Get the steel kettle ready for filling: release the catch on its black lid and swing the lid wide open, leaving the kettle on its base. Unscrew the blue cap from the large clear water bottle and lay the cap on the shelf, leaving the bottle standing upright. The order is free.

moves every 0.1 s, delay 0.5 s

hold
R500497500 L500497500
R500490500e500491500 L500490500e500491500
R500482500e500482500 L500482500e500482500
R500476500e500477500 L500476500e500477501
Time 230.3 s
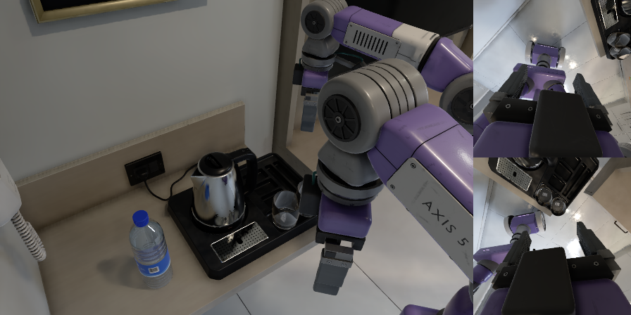C543 R539621418500600500523500597094e593577367 L526600313500600500523500597094e565568255

R500476500e499478500 L500476500e500478501
R500480500e500478500 L500480500e500478499
R500488500e501482500 L500488500e500482498
hold
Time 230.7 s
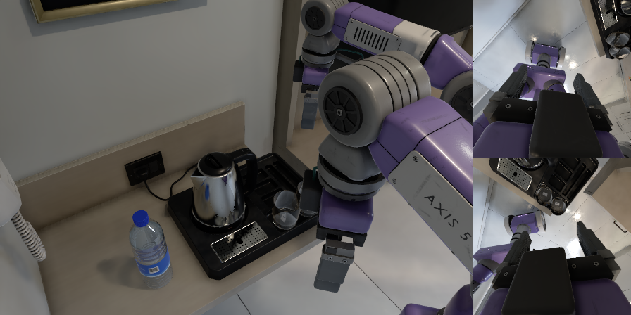C543 R539618418500600500523500597094e593576368 L526597313500600500523500597094e565567255

hold
hold
hold
hold
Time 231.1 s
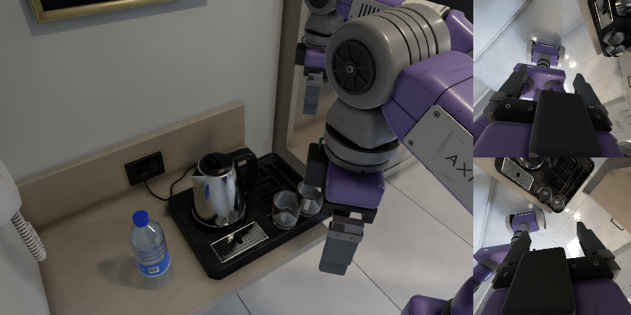C543 R539608418500600500523500597094e593566367 L526587313500600500523500597094e565558255

R492504500501503501475
R483510501502507501500
R471518501502512502500
R463523502503515503500
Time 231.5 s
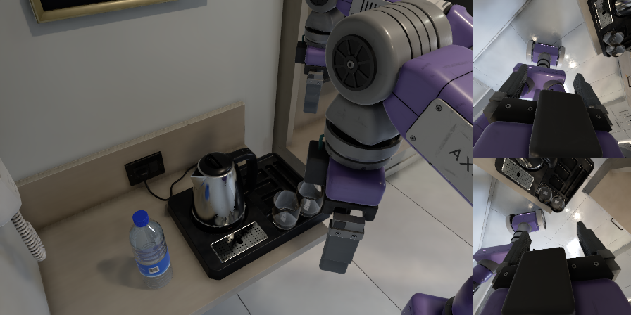C543 R539608418500600500523500597094e593564367 L526587313500600500523500597094e565556255

R458526502504517504500
R457527502504518504500
R456527502504518504500
R456527502504518503500
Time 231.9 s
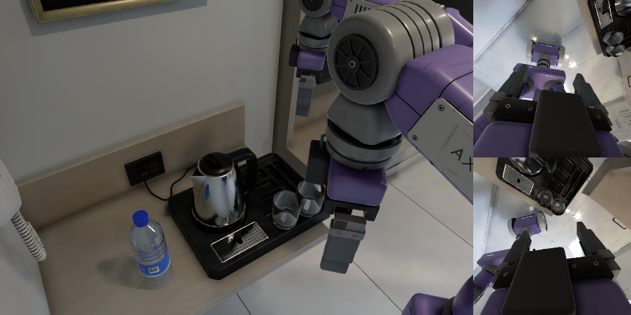C543 R535611418499600502530498595092e591565368 L526587313500600500523500597094e565556255

R456526502504518503500
R457526502504517504500
R462526501504516504500
R467525501504514503500
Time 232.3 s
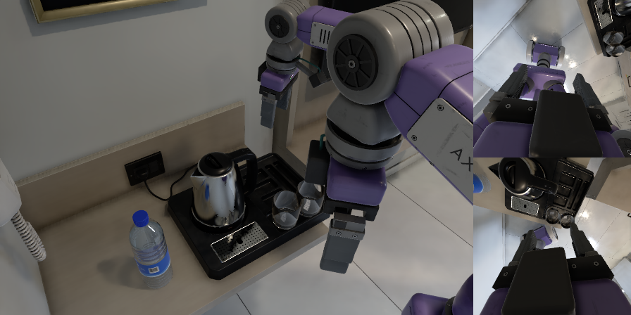C543 R517622418495600508553496585069e581571369 L526587313500600500523500597094e565556255

R474522501503511502500
R480521501502507502500
R489518502501504502500
R495515501
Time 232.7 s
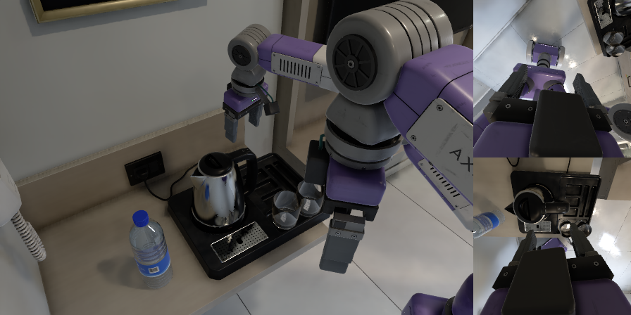C543 R498634419493599515573495568069e566582369 L526587313500600500523500597094e565556255

R499508501500501500500
R499504500
hold
hold
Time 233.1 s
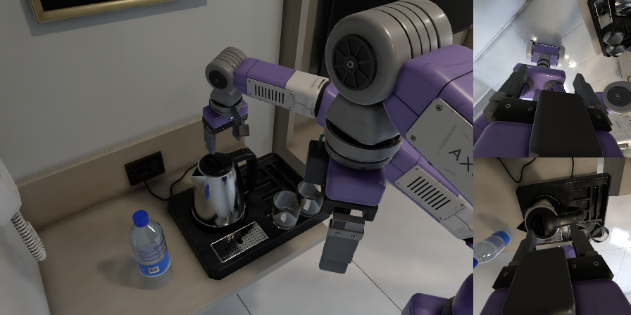C543 R488643419493598519582495556069e555594368 L526587313500600500523500597094e565556255

hold
R500504500
R500509501499499500500
R500512501499499499500
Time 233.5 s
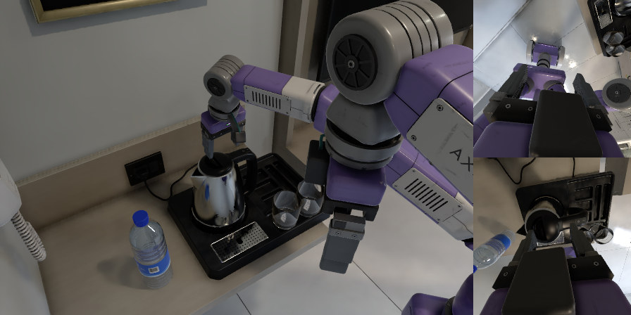C543 R487646420493598519583495555069e554596368 L526587313500600500523500597094e565556255

R500512501499500499500
R500512500499500499500
R500511500
R500511500499500500500
R500509500
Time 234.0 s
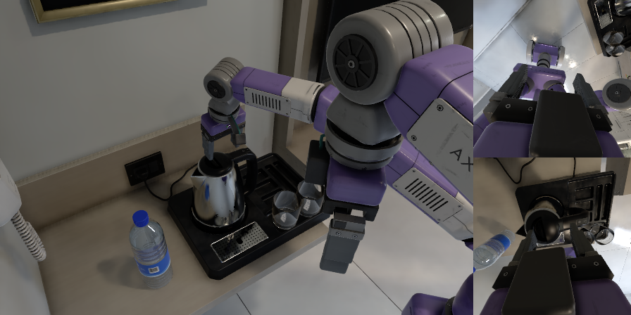C543 R488648420493598519583495555069e555596368 L526587313500600500523500597094e565556255

R500507500499500499500
R500504500
hold
hold
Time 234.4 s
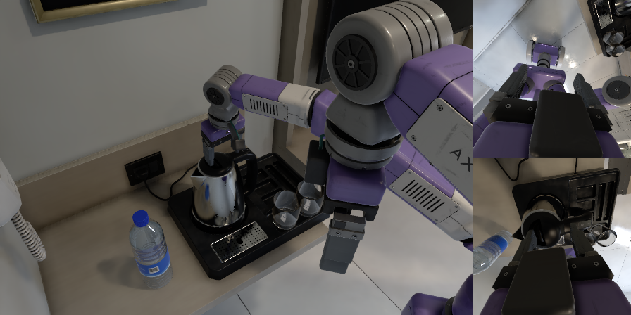C543 R487653420494598517583495556069e554598369 L526587313500600500523500597094e565556255

hold
R500501500500500500486
hold
hold
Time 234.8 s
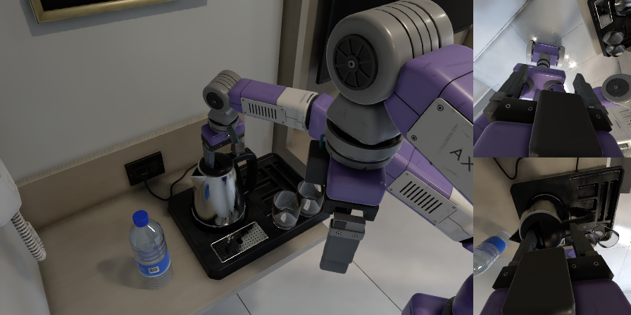C543 R487656420495599516583495556069e553600370 L526587313500600500523500597094e565556255

hold
R501501501500500500497
hold
R501501501499500501500
R500500501498500503500
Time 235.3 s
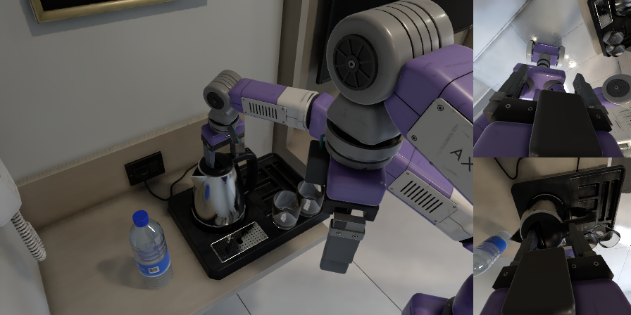C543 R487656419494599516583496556058e554600370 L526587313500600500523500597094e565556255

R501499501496500506500
R501497501493500510500
R501496502491500511500
R502495502489500511500
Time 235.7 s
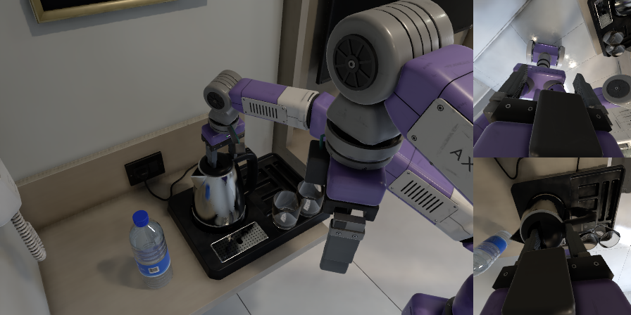C543 R487656420494599516583496556053e554600370 L526587313500600500523500597094e565556255

R502495501488500512500
R502495502487499512500
R502495502486498513497
R502495502486498513500
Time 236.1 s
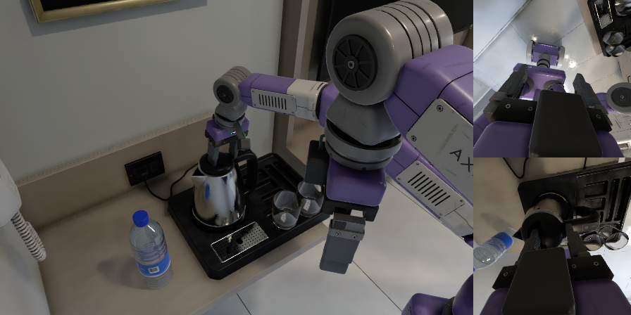C543 R488655420484598508583509556053e558595372 L526587313500600500523500597094e565556255

R503495503486498513497
R503496503486498513500
R504496503487498513500
R503495503487498514500
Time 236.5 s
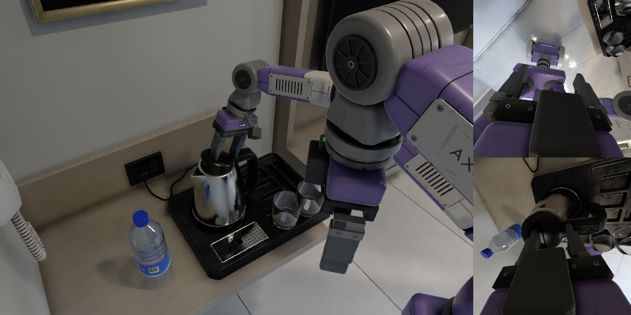C543 R488653420468594491578532553052e565594378 L526587313500600500523500597094e565556255

R504495503488498515495
R505495503489499514500
R505497504490500513497
R505497504491500513500
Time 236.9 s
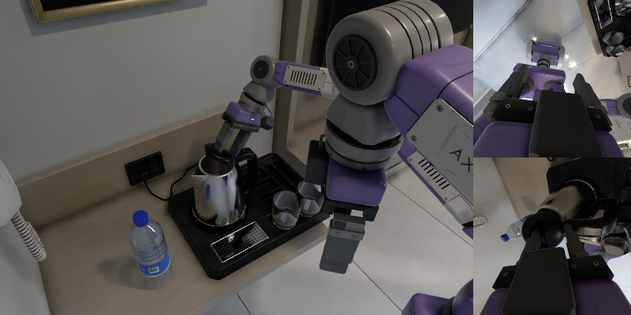C543 R489651421451582471568557546050e572597386 L526587313500600500523500597094e565556255

R506498504493500512497
R506497505494500509500
R507499505496500506500
R506500505
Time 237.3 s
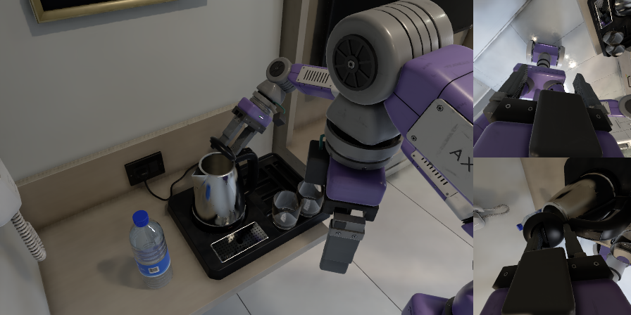C543 R491648422437565457554576536042e578602392 L526587313500600500523500597094e565556255

R506500504
R506501504
R504501503500500500506
R503500503
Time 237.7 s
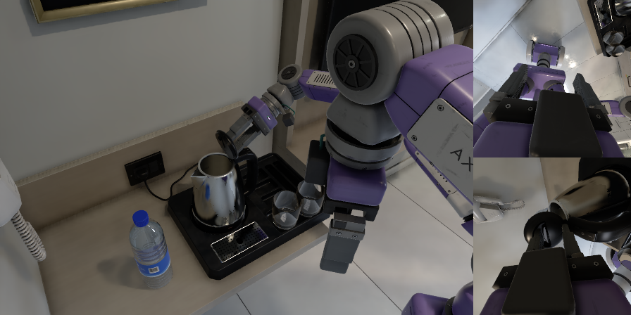C543 R493647423428549451541587527039e583605396 L526587313500600500523500597094e565556255

R504498503500500499500
R507496505
R511491507502500497500
R515487510504500495500
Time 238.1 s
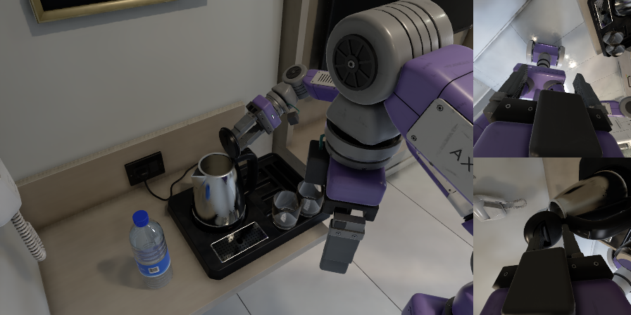C543 R495647425427547451539588527040e585606397 L526587313500600500523500597094e565556255

R513487509504500495500
R507494504
hold
R500500500
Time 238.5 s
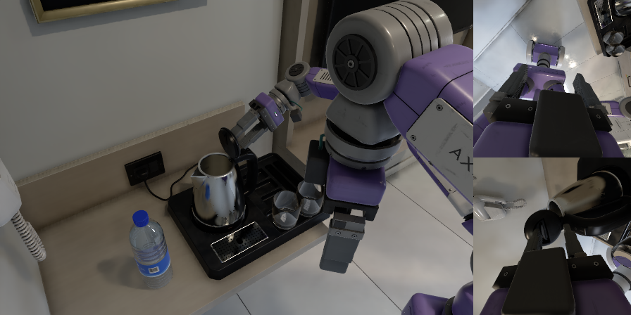C543 R498646427427548451540588527045e586606397 L526587313500600500523500597094e565556255

hold
R500497500500501499506 L498503501501502501500
R500492501499504497500 L495508503503505503500
R501485502498508496500 L492513505505509505500
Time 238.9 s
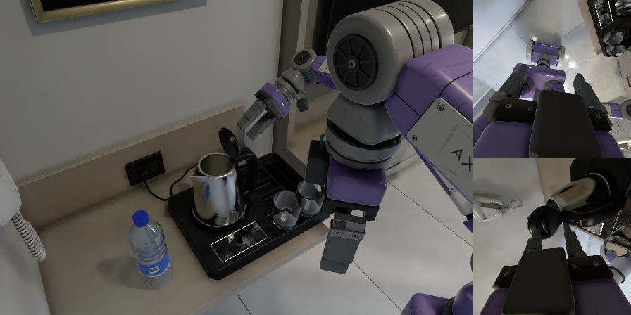C543 R502642429430554453545584530045e587603396 L526587313500600500523500597094e565556255

R502479503497511494500 L490518507507512507500
R503476503497513492500 L489522508508514508500
R502475503496513492500 L488523508509515508500
R501474503496513492500 L487522509509516509500
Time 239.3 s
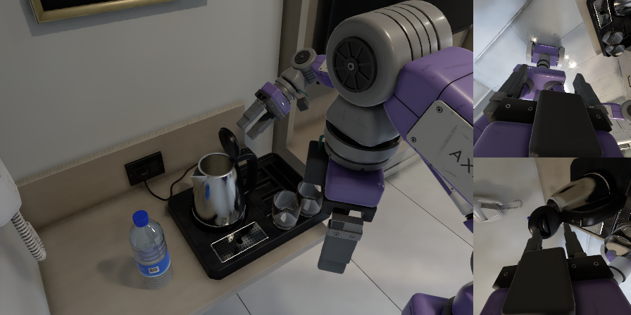C543 R502641430430555454546584530045e587603396 L526588313499600501525499597094e565556254

R501475502496514492500 L487522509509515509500
R500478499497514492500 L487523510509515509500
R499482496497514492500 L486523510509515509500
R497486492496514492500 L485525510509514510500
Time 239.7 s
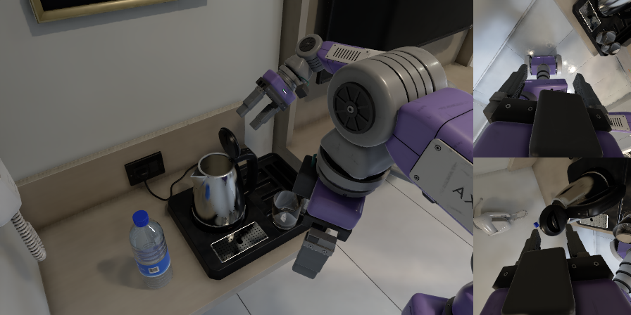C543 R503632431429560463558579517051e589594393 L521596316490599512543493590094e566554248

R495491488496514492500 L483527511510513510500
R493494483497513492500 L482529513510512510500
R491497480497513492500 L480530514510511511500
R491500478496514492500 L477533516511510512500
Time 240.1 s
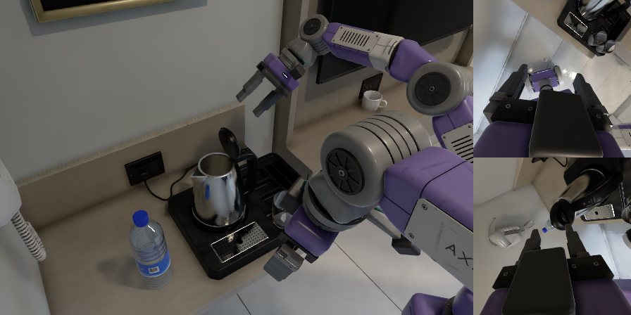C543 R503622431430567474569572500051e590585388 L516606321482594528563489577094e567553242

R491501477496514492500 L474535517511509512500
R491501476497514492500 L472537518511507512500
R490501476497514492500 L470538519512504512500
R490501475496514492500 L469539519512501512500
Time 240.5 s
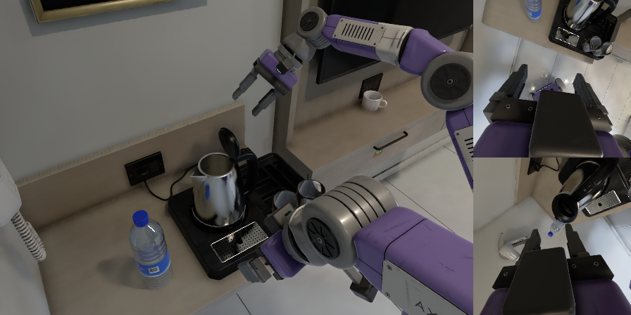C543 R501618425434574484575563482051e591576381 L508618326475586545578490562094e565554238

R490501476496514492500 L467539520512498511500
R491501476496513491500 L466539520511496511500
R491501475496513491500 L465538520511494510500
R490501475496514492500 L464538520511491509500
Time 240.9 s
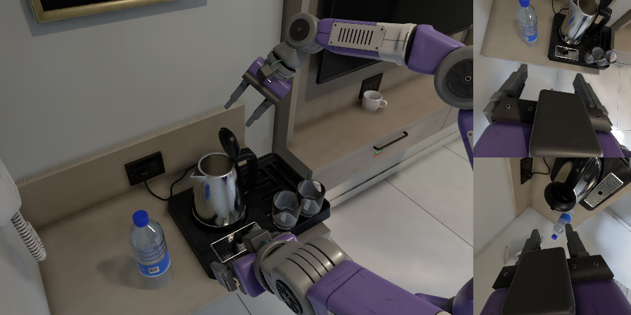C543 R497619415441580494576553463051e590569373 L497633333467572561586496551094e557558241

R491501475496514492500 L463538519511489508500
R491502476496514492500 L464537519510488507500
R491501476497513492500 L465535518510487507500
R492501478497512493500 L470529516509488506500
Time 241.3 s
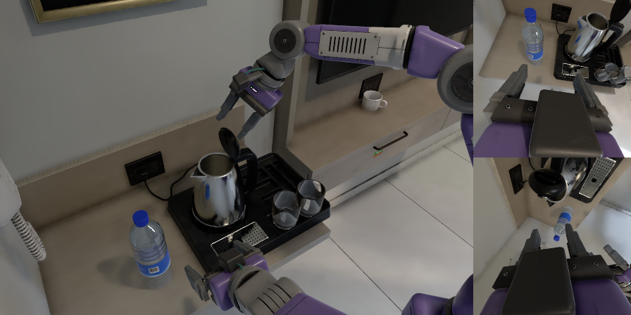C543 R493619405451587500573541445051e587566367 L483649341455555570585502553094e544567251

R494500483497509495500 L478522511506491504500
R497500489498506496500 L487513506504494502500
L494506503
L498502502
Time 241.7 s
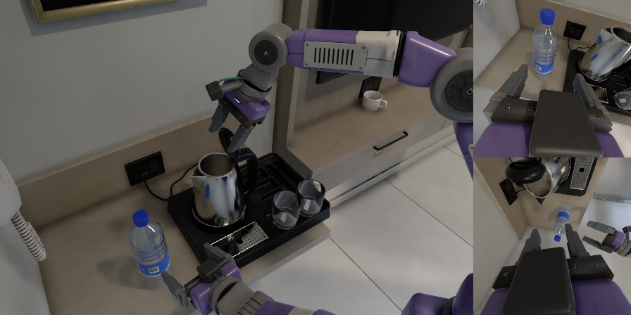C543 R489620394461592504564530429051e581566361 L468664349439538569576502565094e534583267

hold
hold
hold
L496505505
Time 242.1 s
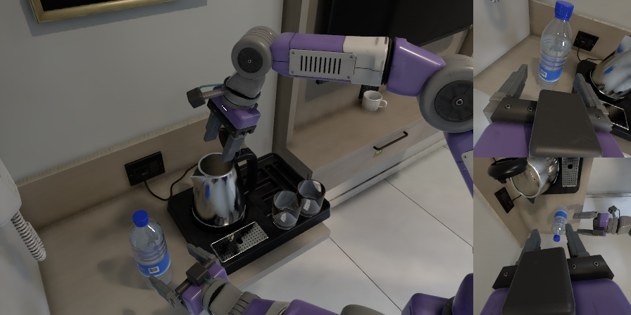C543 R487620388469595505557523421051e575567358 L460673353429529564568500574094e530597277

L490509511
L484515518
L479518522
L477519522
L477517521
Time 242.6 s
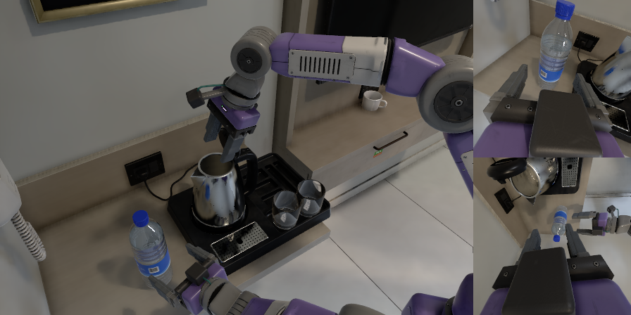C543 R487620388469595505557523421051e575567358 L460673353429529564567500574094e530597278

L479515520
L480513518
L484510515
L488506511
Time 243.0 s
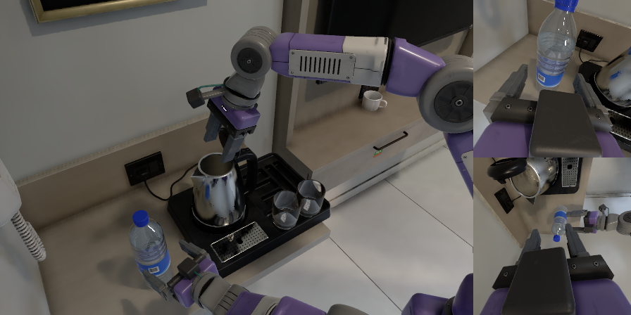C543 R487620388469595505557523421051e575567358 L453678360429529564567500574094e528607282

L493503506
hold
hold
L500499500500500500494
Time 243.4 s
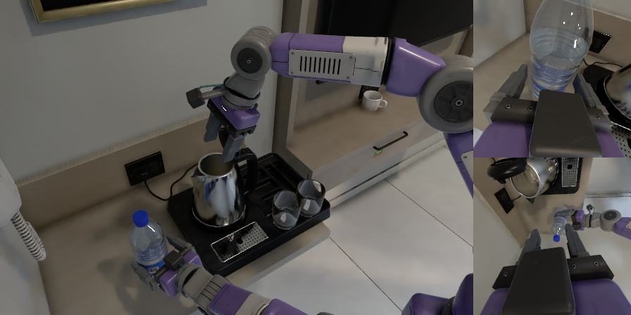C543 R487620388469595505557523421051e575567358 L444685369429529564567500574094e528624287

hold
hold
hold
hold
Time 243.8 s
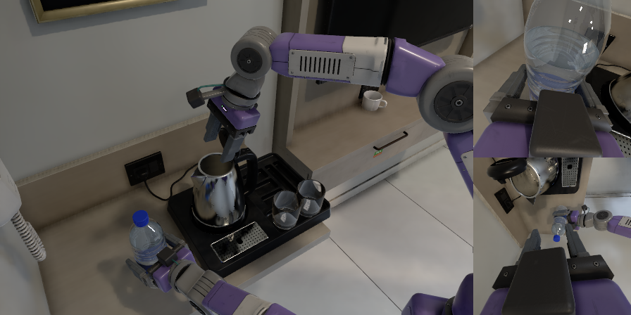C543 R487620388469595505557523421051e575567358 L441687372429530564567500574094e529633289

L500500500500500500494
hold
L500500500500500500494
hold
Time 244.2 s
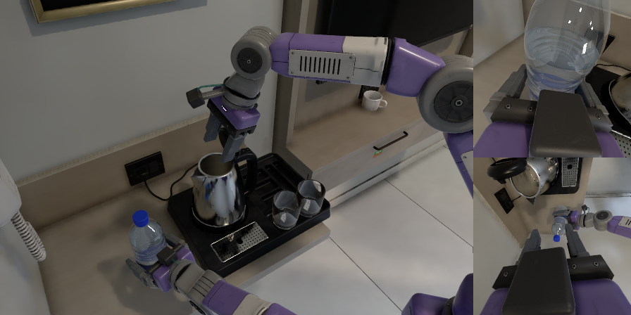C543 R487620388469595505557523421051e575567358 L441687372429530564567500574094e529632289

L500501500500500500494
hold
hold
hold
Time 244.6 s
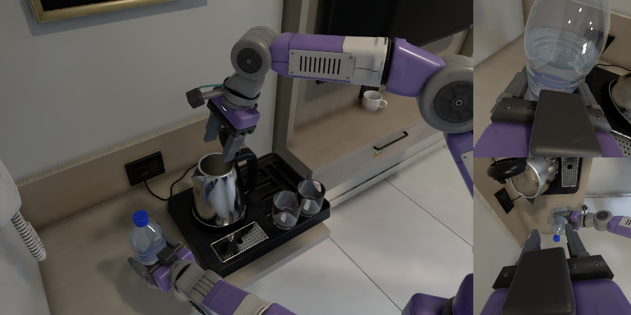C543 R487620388469595505557523421051e575567358 L441687372429530564567500574082e529632289

L500501500500500500494
hold
hold
R497504494500502499500 L501494499
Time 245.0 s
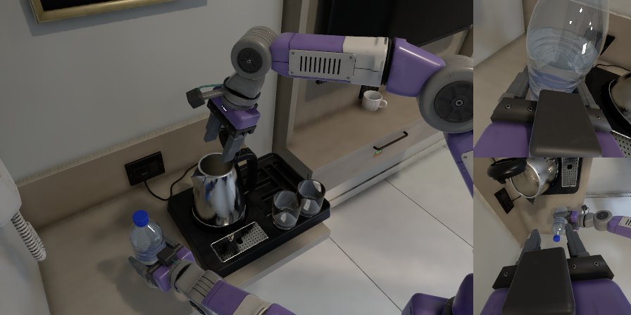C543 R487620388469595505557523421051e575567358 L441686372429529564567500574078e529633289

R494507486499504497500 L504487498
R491511476498508495500 L511484492501499501500
R490513468497510493500 L519483486501498501500
R488516462496512492500 L526488481500497501500
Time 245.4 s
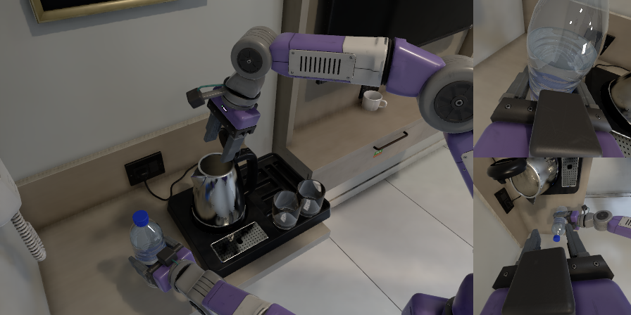C543 R487620388469595505557523421051e575567358 L441686372429529564567500574077e529633289

R486518460496513491500 L527491480501497501500
R485518459497513491500 L528494479501497501500
R485518459497513491500 L528495479501497501500
R487516461496512491500 L528495480500497501500
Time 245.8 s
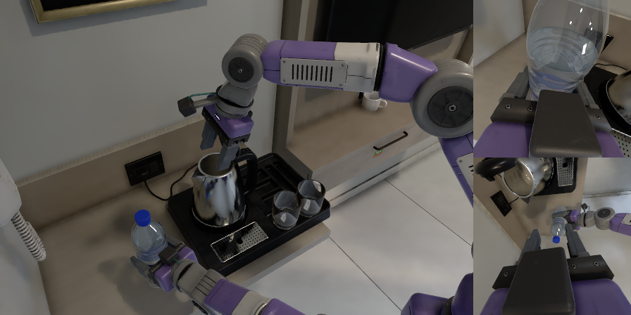C543 R484623383473596506552519417051e572568355 L443684370429530564567500574077e528625288

R488515465496511492500 L527495482500497501500
R491512473498508495500 L522495485501497501500
R494508482499506497500 L516495489
R497503491499503498500 L509495494
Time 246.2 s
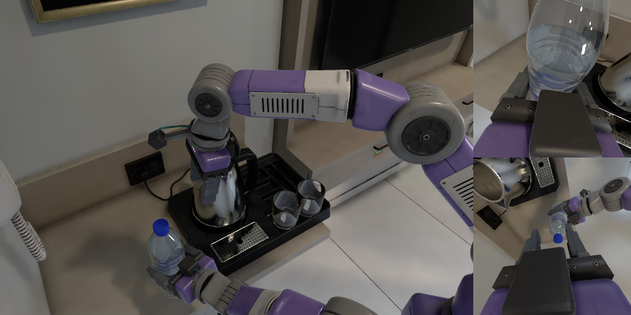C543 R479630366487599504538509408051e560574347 L455683362427530561564500577077e530610286

hold
R500501499
hold
hold
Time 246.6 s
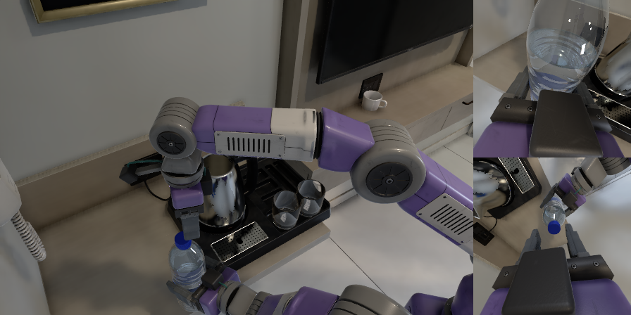C543 R473636351498600501523501403051e549585340 L466683354424530558561500580077e533602286

L501498499500500500504
hold
R501505500
R501512499 L500497500
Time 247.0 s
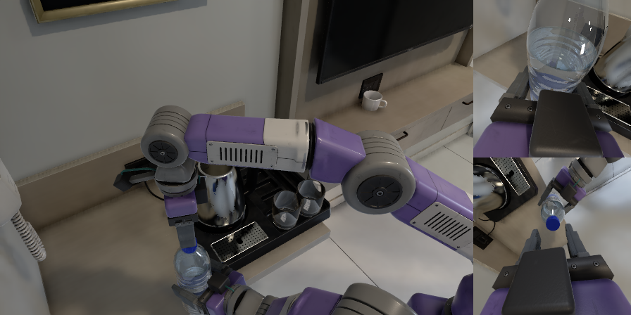C543 R473637349500600500521500402051e546588339 L468682352424529558560500580077e533600285

R501517499
R500518499
R500516499e501500505
R501513499
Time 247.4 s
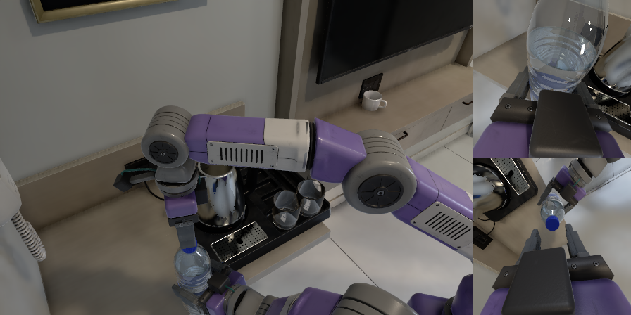C543 R473637349500600500521500402051e546588339 L469682352424530558560500580077e533600285

R501507500 L501498500
R501502500
hold
R500499500500500500493
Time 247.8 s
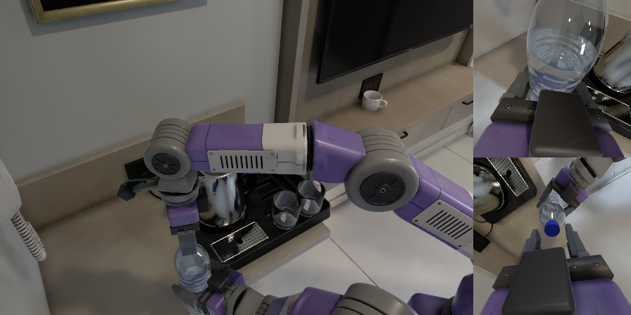C543 R473644349500600500521500402051e547587339 L468682352424530558560500580076e533600285

hold
hold
R501500500500500500493
hold
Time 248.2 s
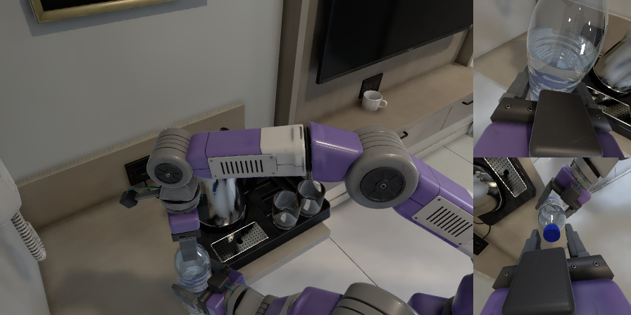C543 R473648348500600500521500402051e547587340 L468682352424530558560500580076e533600285

R501500500500500500493
hold
R500500499500500500493
hold
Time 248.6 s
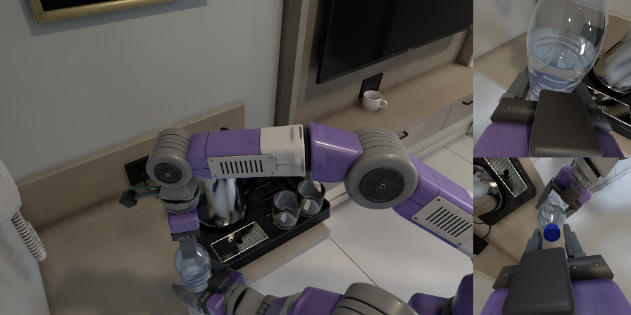C543 R473647349500600500521500402044e547587340 L468682352424530558560500580076e533600285

R500499499500500500493
R501499499500500500504
hold
hold
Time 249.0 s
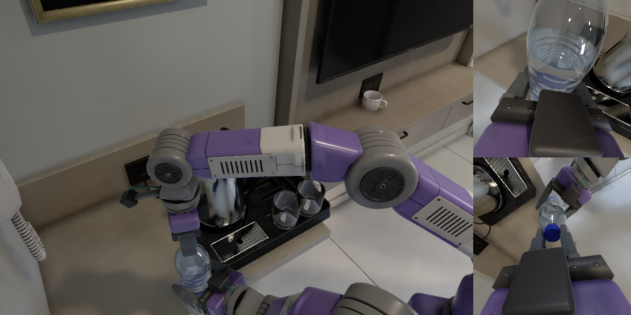C543 R473648349500600500521500402032e547587340 L468682352424530557560500580076e533600285

R500500500
hold
hold
hold
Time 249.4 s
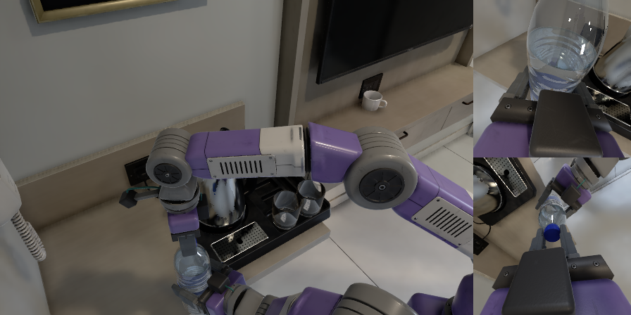C543 R473648349500600500521500402031e547587340 L468682352424529558560500580076e533600285

R501499499500478500500 L501498500500501501500
R501499499500456500500 L501498500500503501500
R501500500500446500500 L502498501500506501500
R500500500499445500500 L502498501499507501500
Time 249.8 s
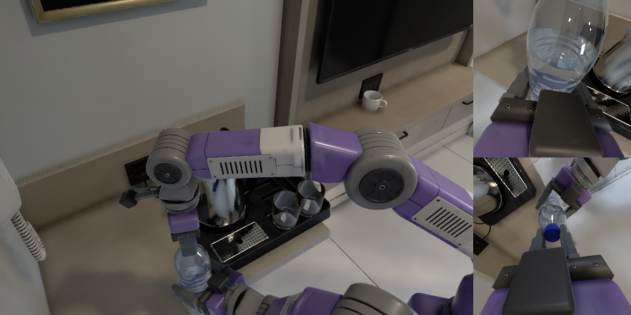C543 R473648349500600500521500402031e547587340 L468682352424530558560500580076e533600285

R500499500499445500500 L501498500499505501500
R500499499500446500500 L501498500500504501500
R501499499500446501500 L501498500500504501500
R501499499500446500500 L501498500499504501500
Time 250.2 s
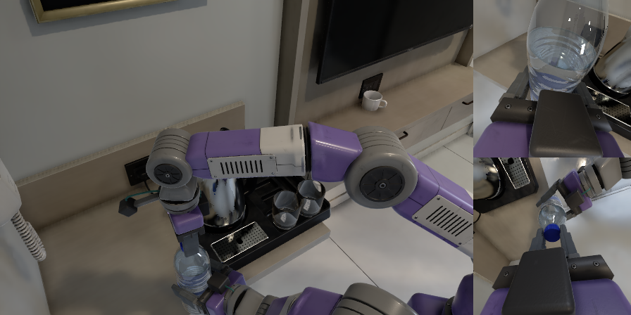C543 R473648349500600500549500413031e547587341 L468682352424529558561500580076e533600285

R500499500500446500500 L502498501499504500500
R500500500500446500500 L501498501499504500500
R500500499500446500500 L501498500499504501500
R501499499500446500500 L501497500500504501500
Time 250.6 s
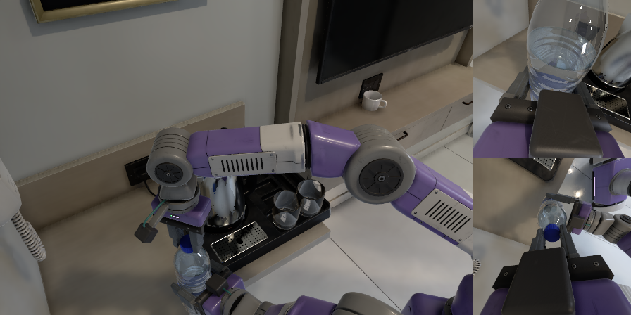C543 R473647349500600500597500474031e547588343 L469682352429529564567500574077e531600282

R501499499500446500500 L502497501500504501500
R501500500500446500500 L502498501500504501500
R500500500499446500500 L502498500500504501500
R500500499500446500500e499506507 L501498500500504501500
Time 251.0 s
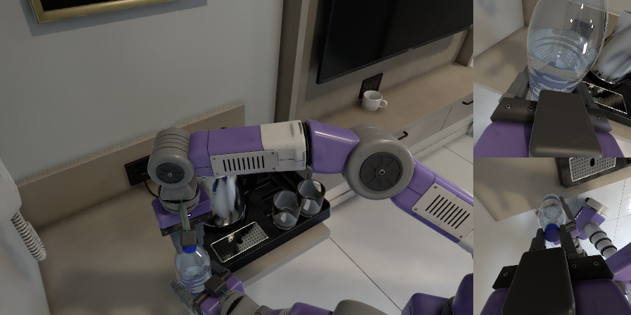C543 R473647349500600500586500551031e548588346 L469682353433530568571500570077e530600280

R500500499500446500500 L501498500499504501500
R500500499500446500500 L501498500499504501500
R500499500500446500500 L501497500500505501500
R500500499500446500500 L501497500500505501500
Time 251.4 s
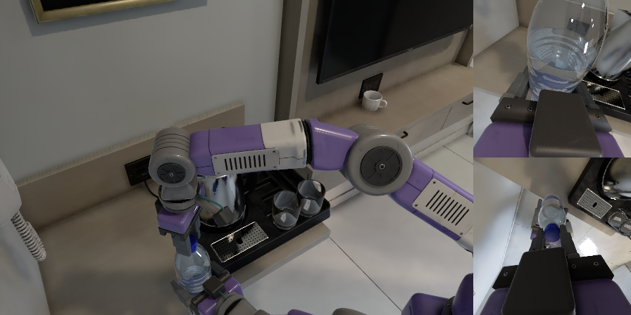C543 R473647349500600500524500597031e548589348 L469682353437529572575500566077e528601278

R500500500500446500500 L501498500499504501500
R501500500500446500500 L501498501500504501500
R501499500500446500500 L502497501500504501500
R501500499500446500500 L501497500500504501500
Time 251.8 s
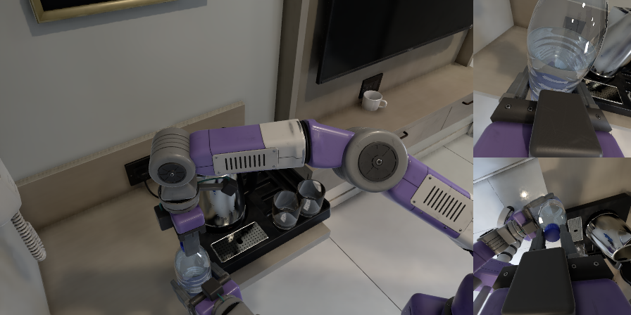C543 R473647349500600500447500585031e547591350 L470682353441530575579500562077e527601276

R500500499499446500500 L501498500499504501500
R500500500500446500500 L501498500499504501500
R501500500500446500500 L502497500500504501500
R501500499500446500500 L501497500500504501500
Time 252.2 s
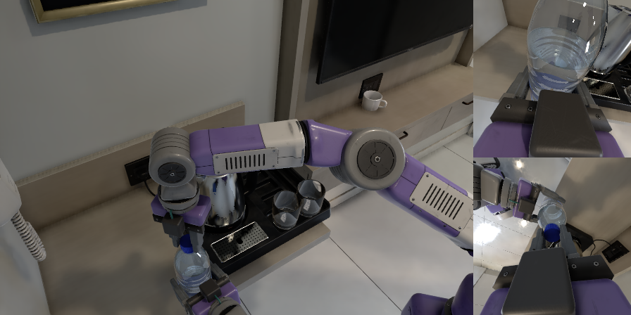C543 R473647349500600500402500522031e547592351 L470682353446529579583500556077e525602273

R500500499500446500500 L501498500500504501500
R500500500500449500500e499506505 L501498500500504501500
R500497500499467500500
R501493500
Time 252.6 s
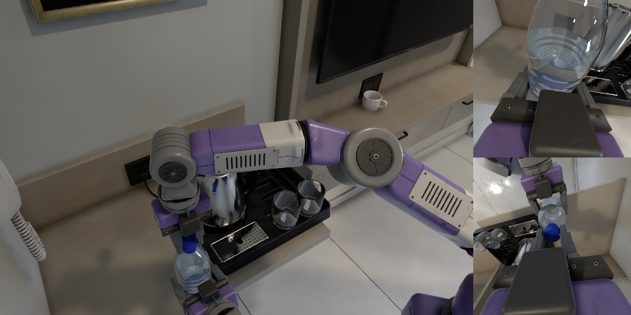C543 R473647349500600500416500445031e547594353 L470682353451530582586500552077e524602271

hold
hold
hold
R500499500
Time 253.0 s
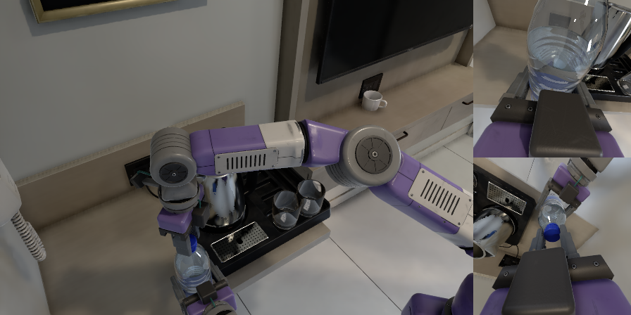C543 R473647349500600500479500402031e547595354 L470682354456530585589500546076e523603270

hold
hold
hold
hold
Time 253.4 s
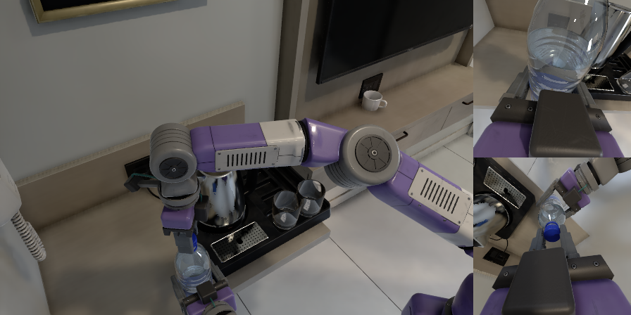C543 R473645349500600500489500401031e547595354 L471682354456529585589501546076e523603269

hold
L501497500
hold
hold
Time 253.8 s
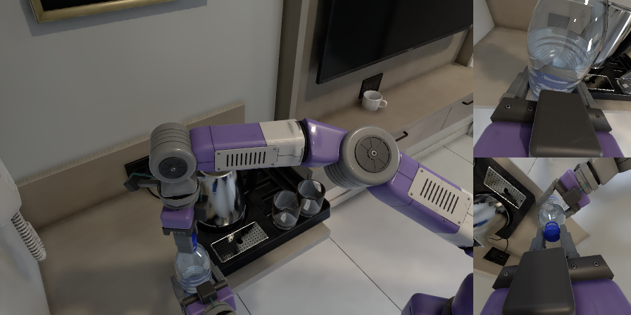C543 R473645349500600500489500401031e547595354 L470682354456529585589500546076e523603270

hold
R500490499
R500481499 L499498500
R501476499 L494498503500498500500
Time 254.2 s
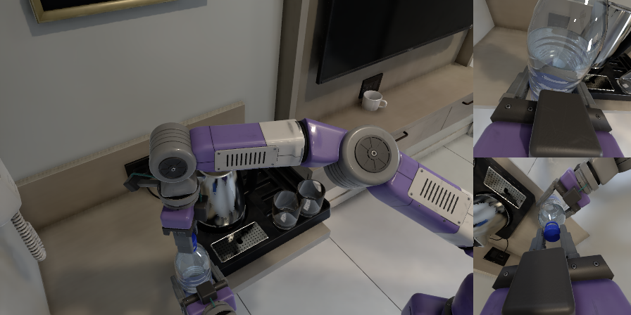C543 R473645349500600500489500401031e547595354 L470682354456530585589500546076e523603270

R501478500501503500500 L486498508501496500500
R500486500501522500500 L479498514501493500500
R500495500500543500500 L473498517500491500500
R501499500500553500500 L471498518500491500500
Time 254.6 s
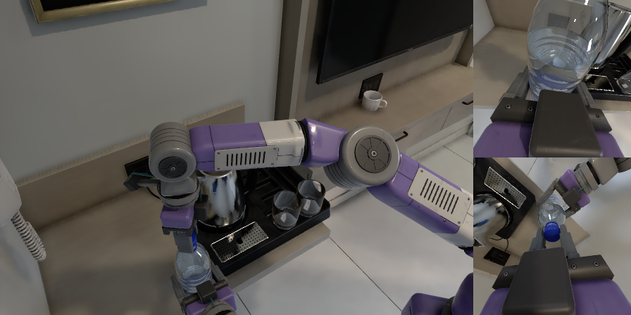C543 R473644349500600500489500401031e547595353 L471682354456529585589500546076e523603269

R501500500500555500500 L470498517500491500500
R501500499500555500500 L470498517500490501500
R501499500500555500500 L469498517500490501500
R501499500500555500500 L470498518500490500500
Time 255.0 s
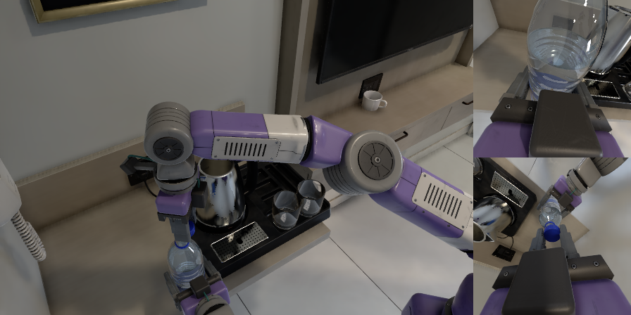C543 R473635349500600500476500403031e546594349 L465682357451529582586500551076e523606272

R500499500500555500500 L471498517501490500500
R500500499500555500500 L477501514501492501500
R501500499500551499500 L483506510500494501500
R501499499500532499500 L491508505
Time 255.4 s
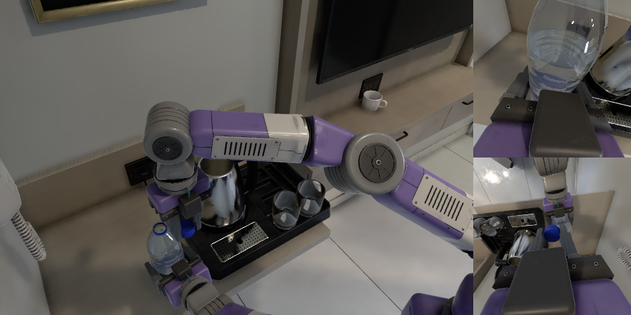C543 R473635348500600500414500449031e546593348 L452682365440530575578500562077e525615280

R501499500500512500500 L497507502
R501500500 L499503499
hold
R501500500500500500500 L500500499500500500500
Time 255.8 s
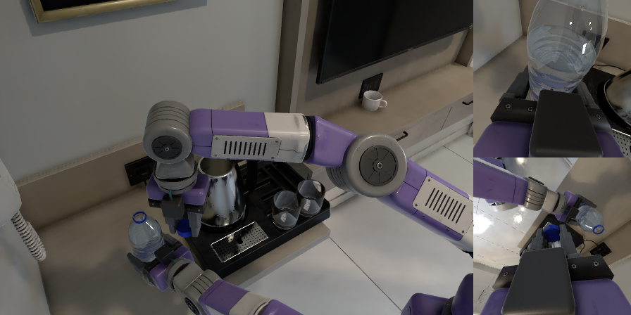C543 R472635349500600500404500527031e546592347 L440683372431529566569500572076e529630289

hold
hold
L500502500500500500518
hold
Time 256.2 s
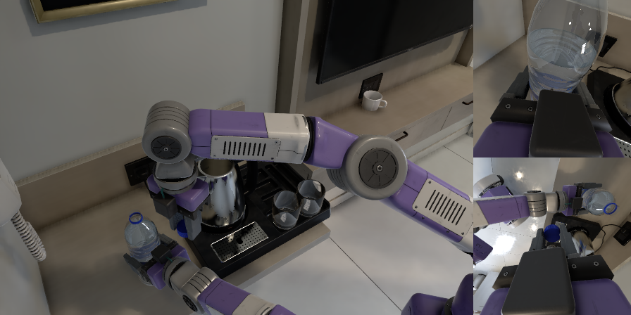C543 R473635349500600500416500554031e546592346 L437686374429529564567500574076e531640290

hold
R499500500
hold
hold
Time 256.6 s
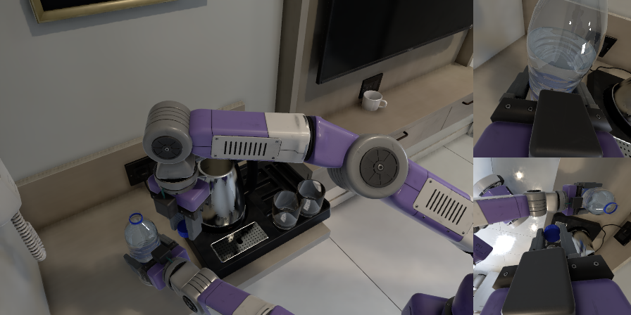C543 R473635349500600500416500554031e546591346 L437686374429529565568500574076e531640290

L502500499
L507498494
L513495488
L520492481
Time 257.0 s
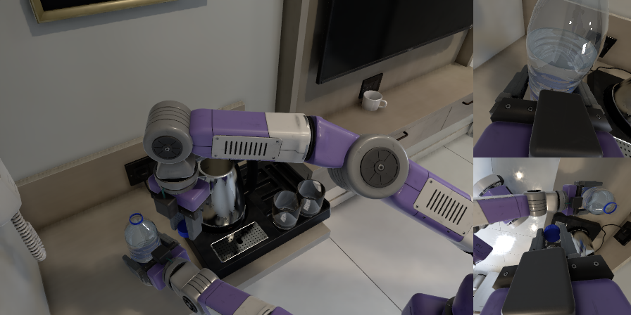C543 R473635349500600500416500554031e546592346 L437687374429528565568500574091e531641290

L526491477
L526490470
L523488463
L510488457
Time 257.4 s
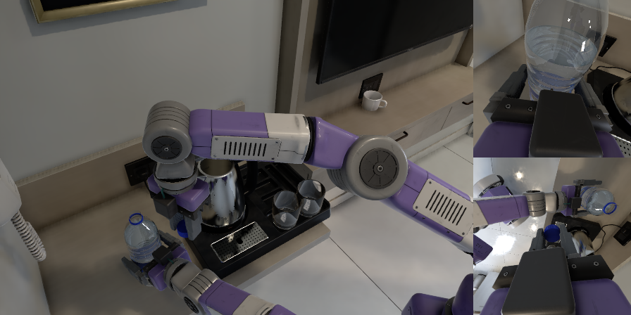C543 R473635349500600500416500554031e546592346 L438687373429529565568500574094e530636290

L488490456e491480474
R500504501500502500500 L472492458e487492471
R499513503500504500500e502502509 L466493460
R498524505500506500500e501505512 L469492465
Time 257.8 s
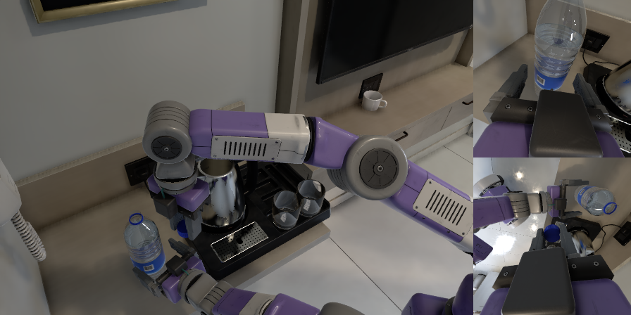C543 R473635349500600500416500554031e546592346 L448683363429529565567500574094e529615287

R497536507500509500500e500508513 L478494474
R496544509500512500500e499511513 L486496484
R496550510500513500500 L494499493
R495551510500514501500 L498500498
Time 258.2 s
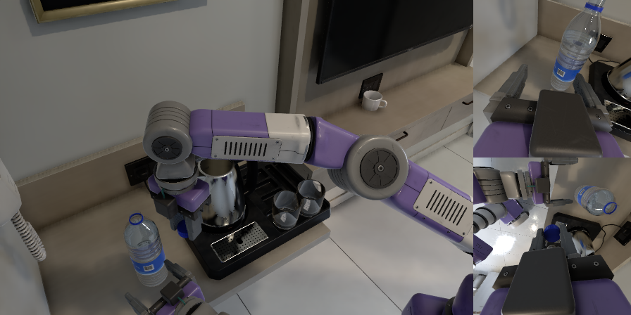C543 R473635349500600500416500554031e546592347 L446678345429529565567500574094e526605276

R495552510500514501500
R496551510500513500500 L500500500
R496552509500511500500
R497552508500509500500
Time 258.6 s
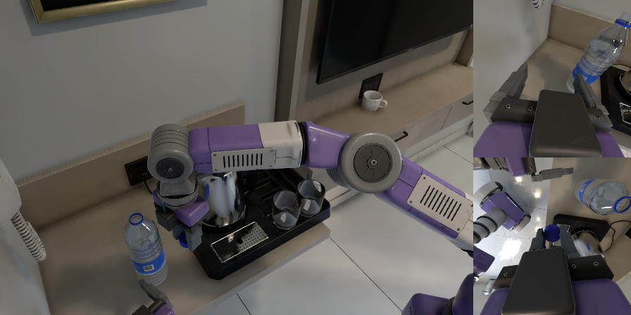C543 R472650351500600500424500565031e546595352 L436675333429529565568500574094e521605266

R498552505500507501500
R498552503500505501500
R499552502
R500547501
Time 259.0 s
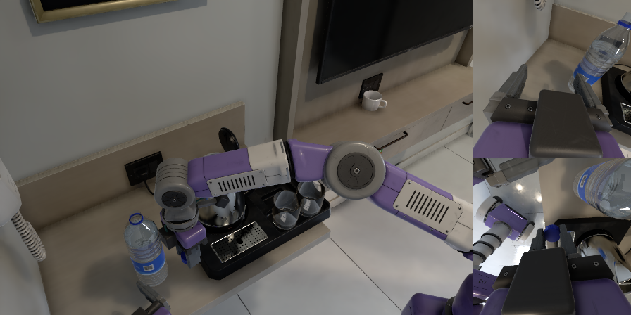C543 R470672355500600500438500579031e544603355 L435675332429529565568500574094e521605266

R500537500
R500526500
R500517500
R500510500
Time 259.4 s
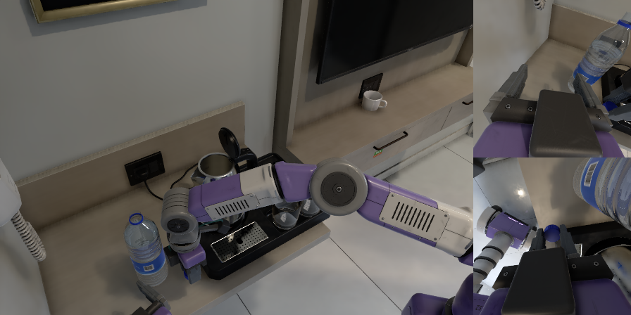C543 R469694358500600500447500585031e541615356 L435675333429529565568500574094e521605266

R500504500
hold
hold
hold
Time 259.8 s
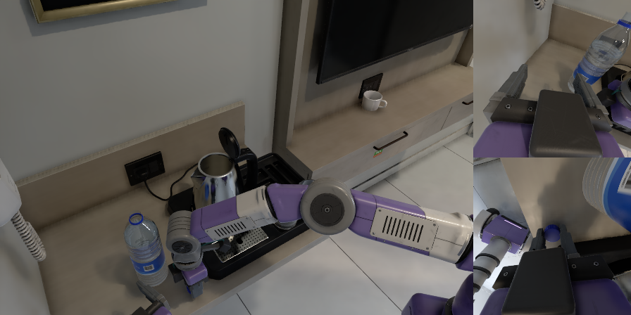C543 R469711358500600500448500585031e539626355 L435675333429529565568500574094e521605266

hold
L499501501
hold
hold
hold
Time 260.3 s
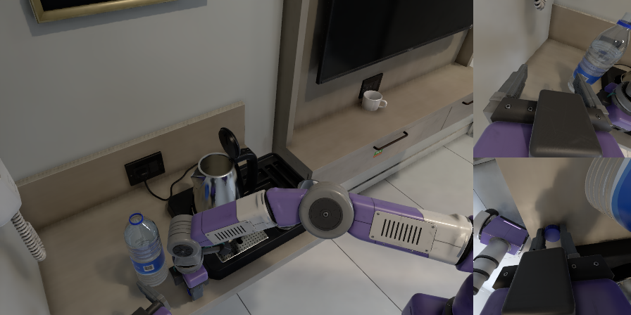C543 R469713358500600500448500585031e539628354 L435675332429529565568500574094e521605266

R500502500500500500521
hold
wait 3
R500500499
R500496499
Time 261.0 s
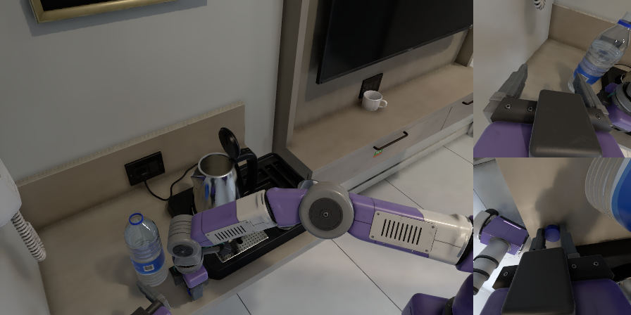C543 R468713358500600500448500585031e539628354 L435676333429529565568500574094e521605266

R500488499
R501477500
R503465500
R505457499500500499540e508469508
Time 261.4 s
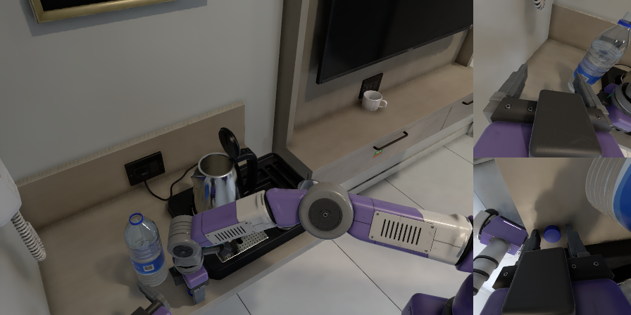C543 R469713358500600500448500585052e539628354 L435676333429529565568500574094e521605266

R508453498500500499540e511466509
R510453498500500500540
R512455497500500500540
R512461497500500499529
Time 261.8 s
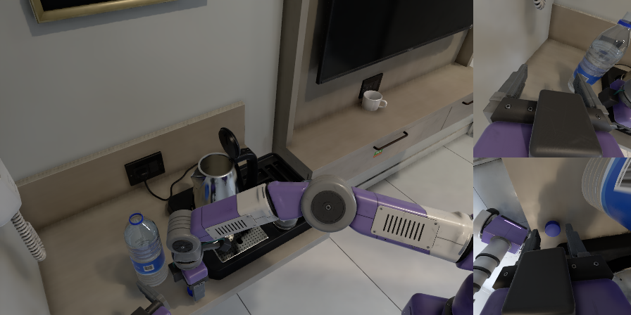C543 R469707358499600500448500585052e539624355 L435676333429529565568500574094e521605266

R509471497
R505482498 L500501500
hold
R501499500
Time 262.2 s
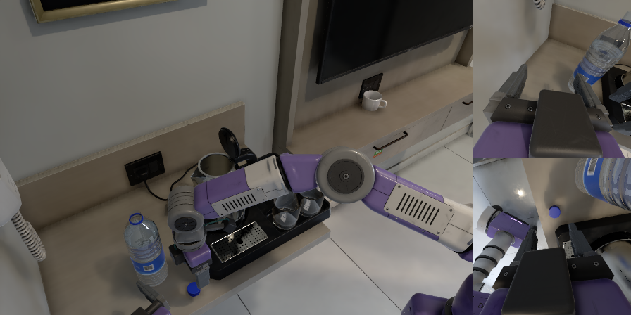C543 R472687357499600500448499585072e544609359 L435676333429529565568500574094e521606266

hold
hold
hold
hold
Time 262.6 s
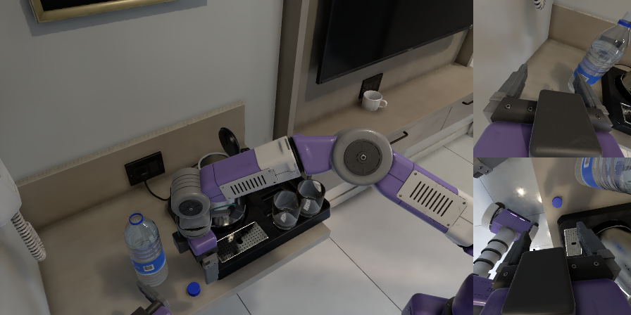C543 R476676356500600500448500585094e548599360 L435676333429529565568500574094e521606266

hold
hold
hold
hold
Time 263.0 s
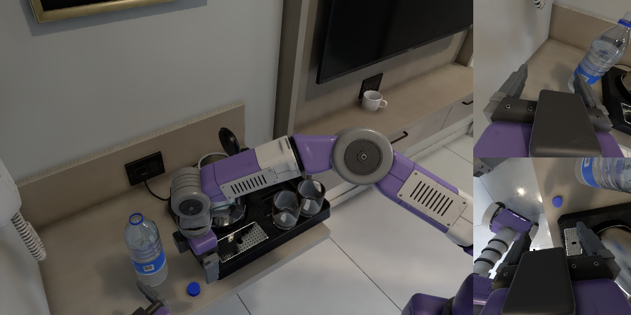C543 R476676356500600500448500585094e548599360 L435676333429529565568500574094e521606266

hold
hold
hold
hold
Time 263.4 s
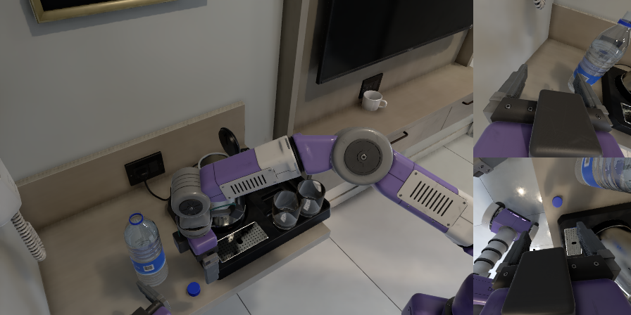C543 R476676356500600500448500585094e548599360 L435676333429529565568500574094e521606266

done
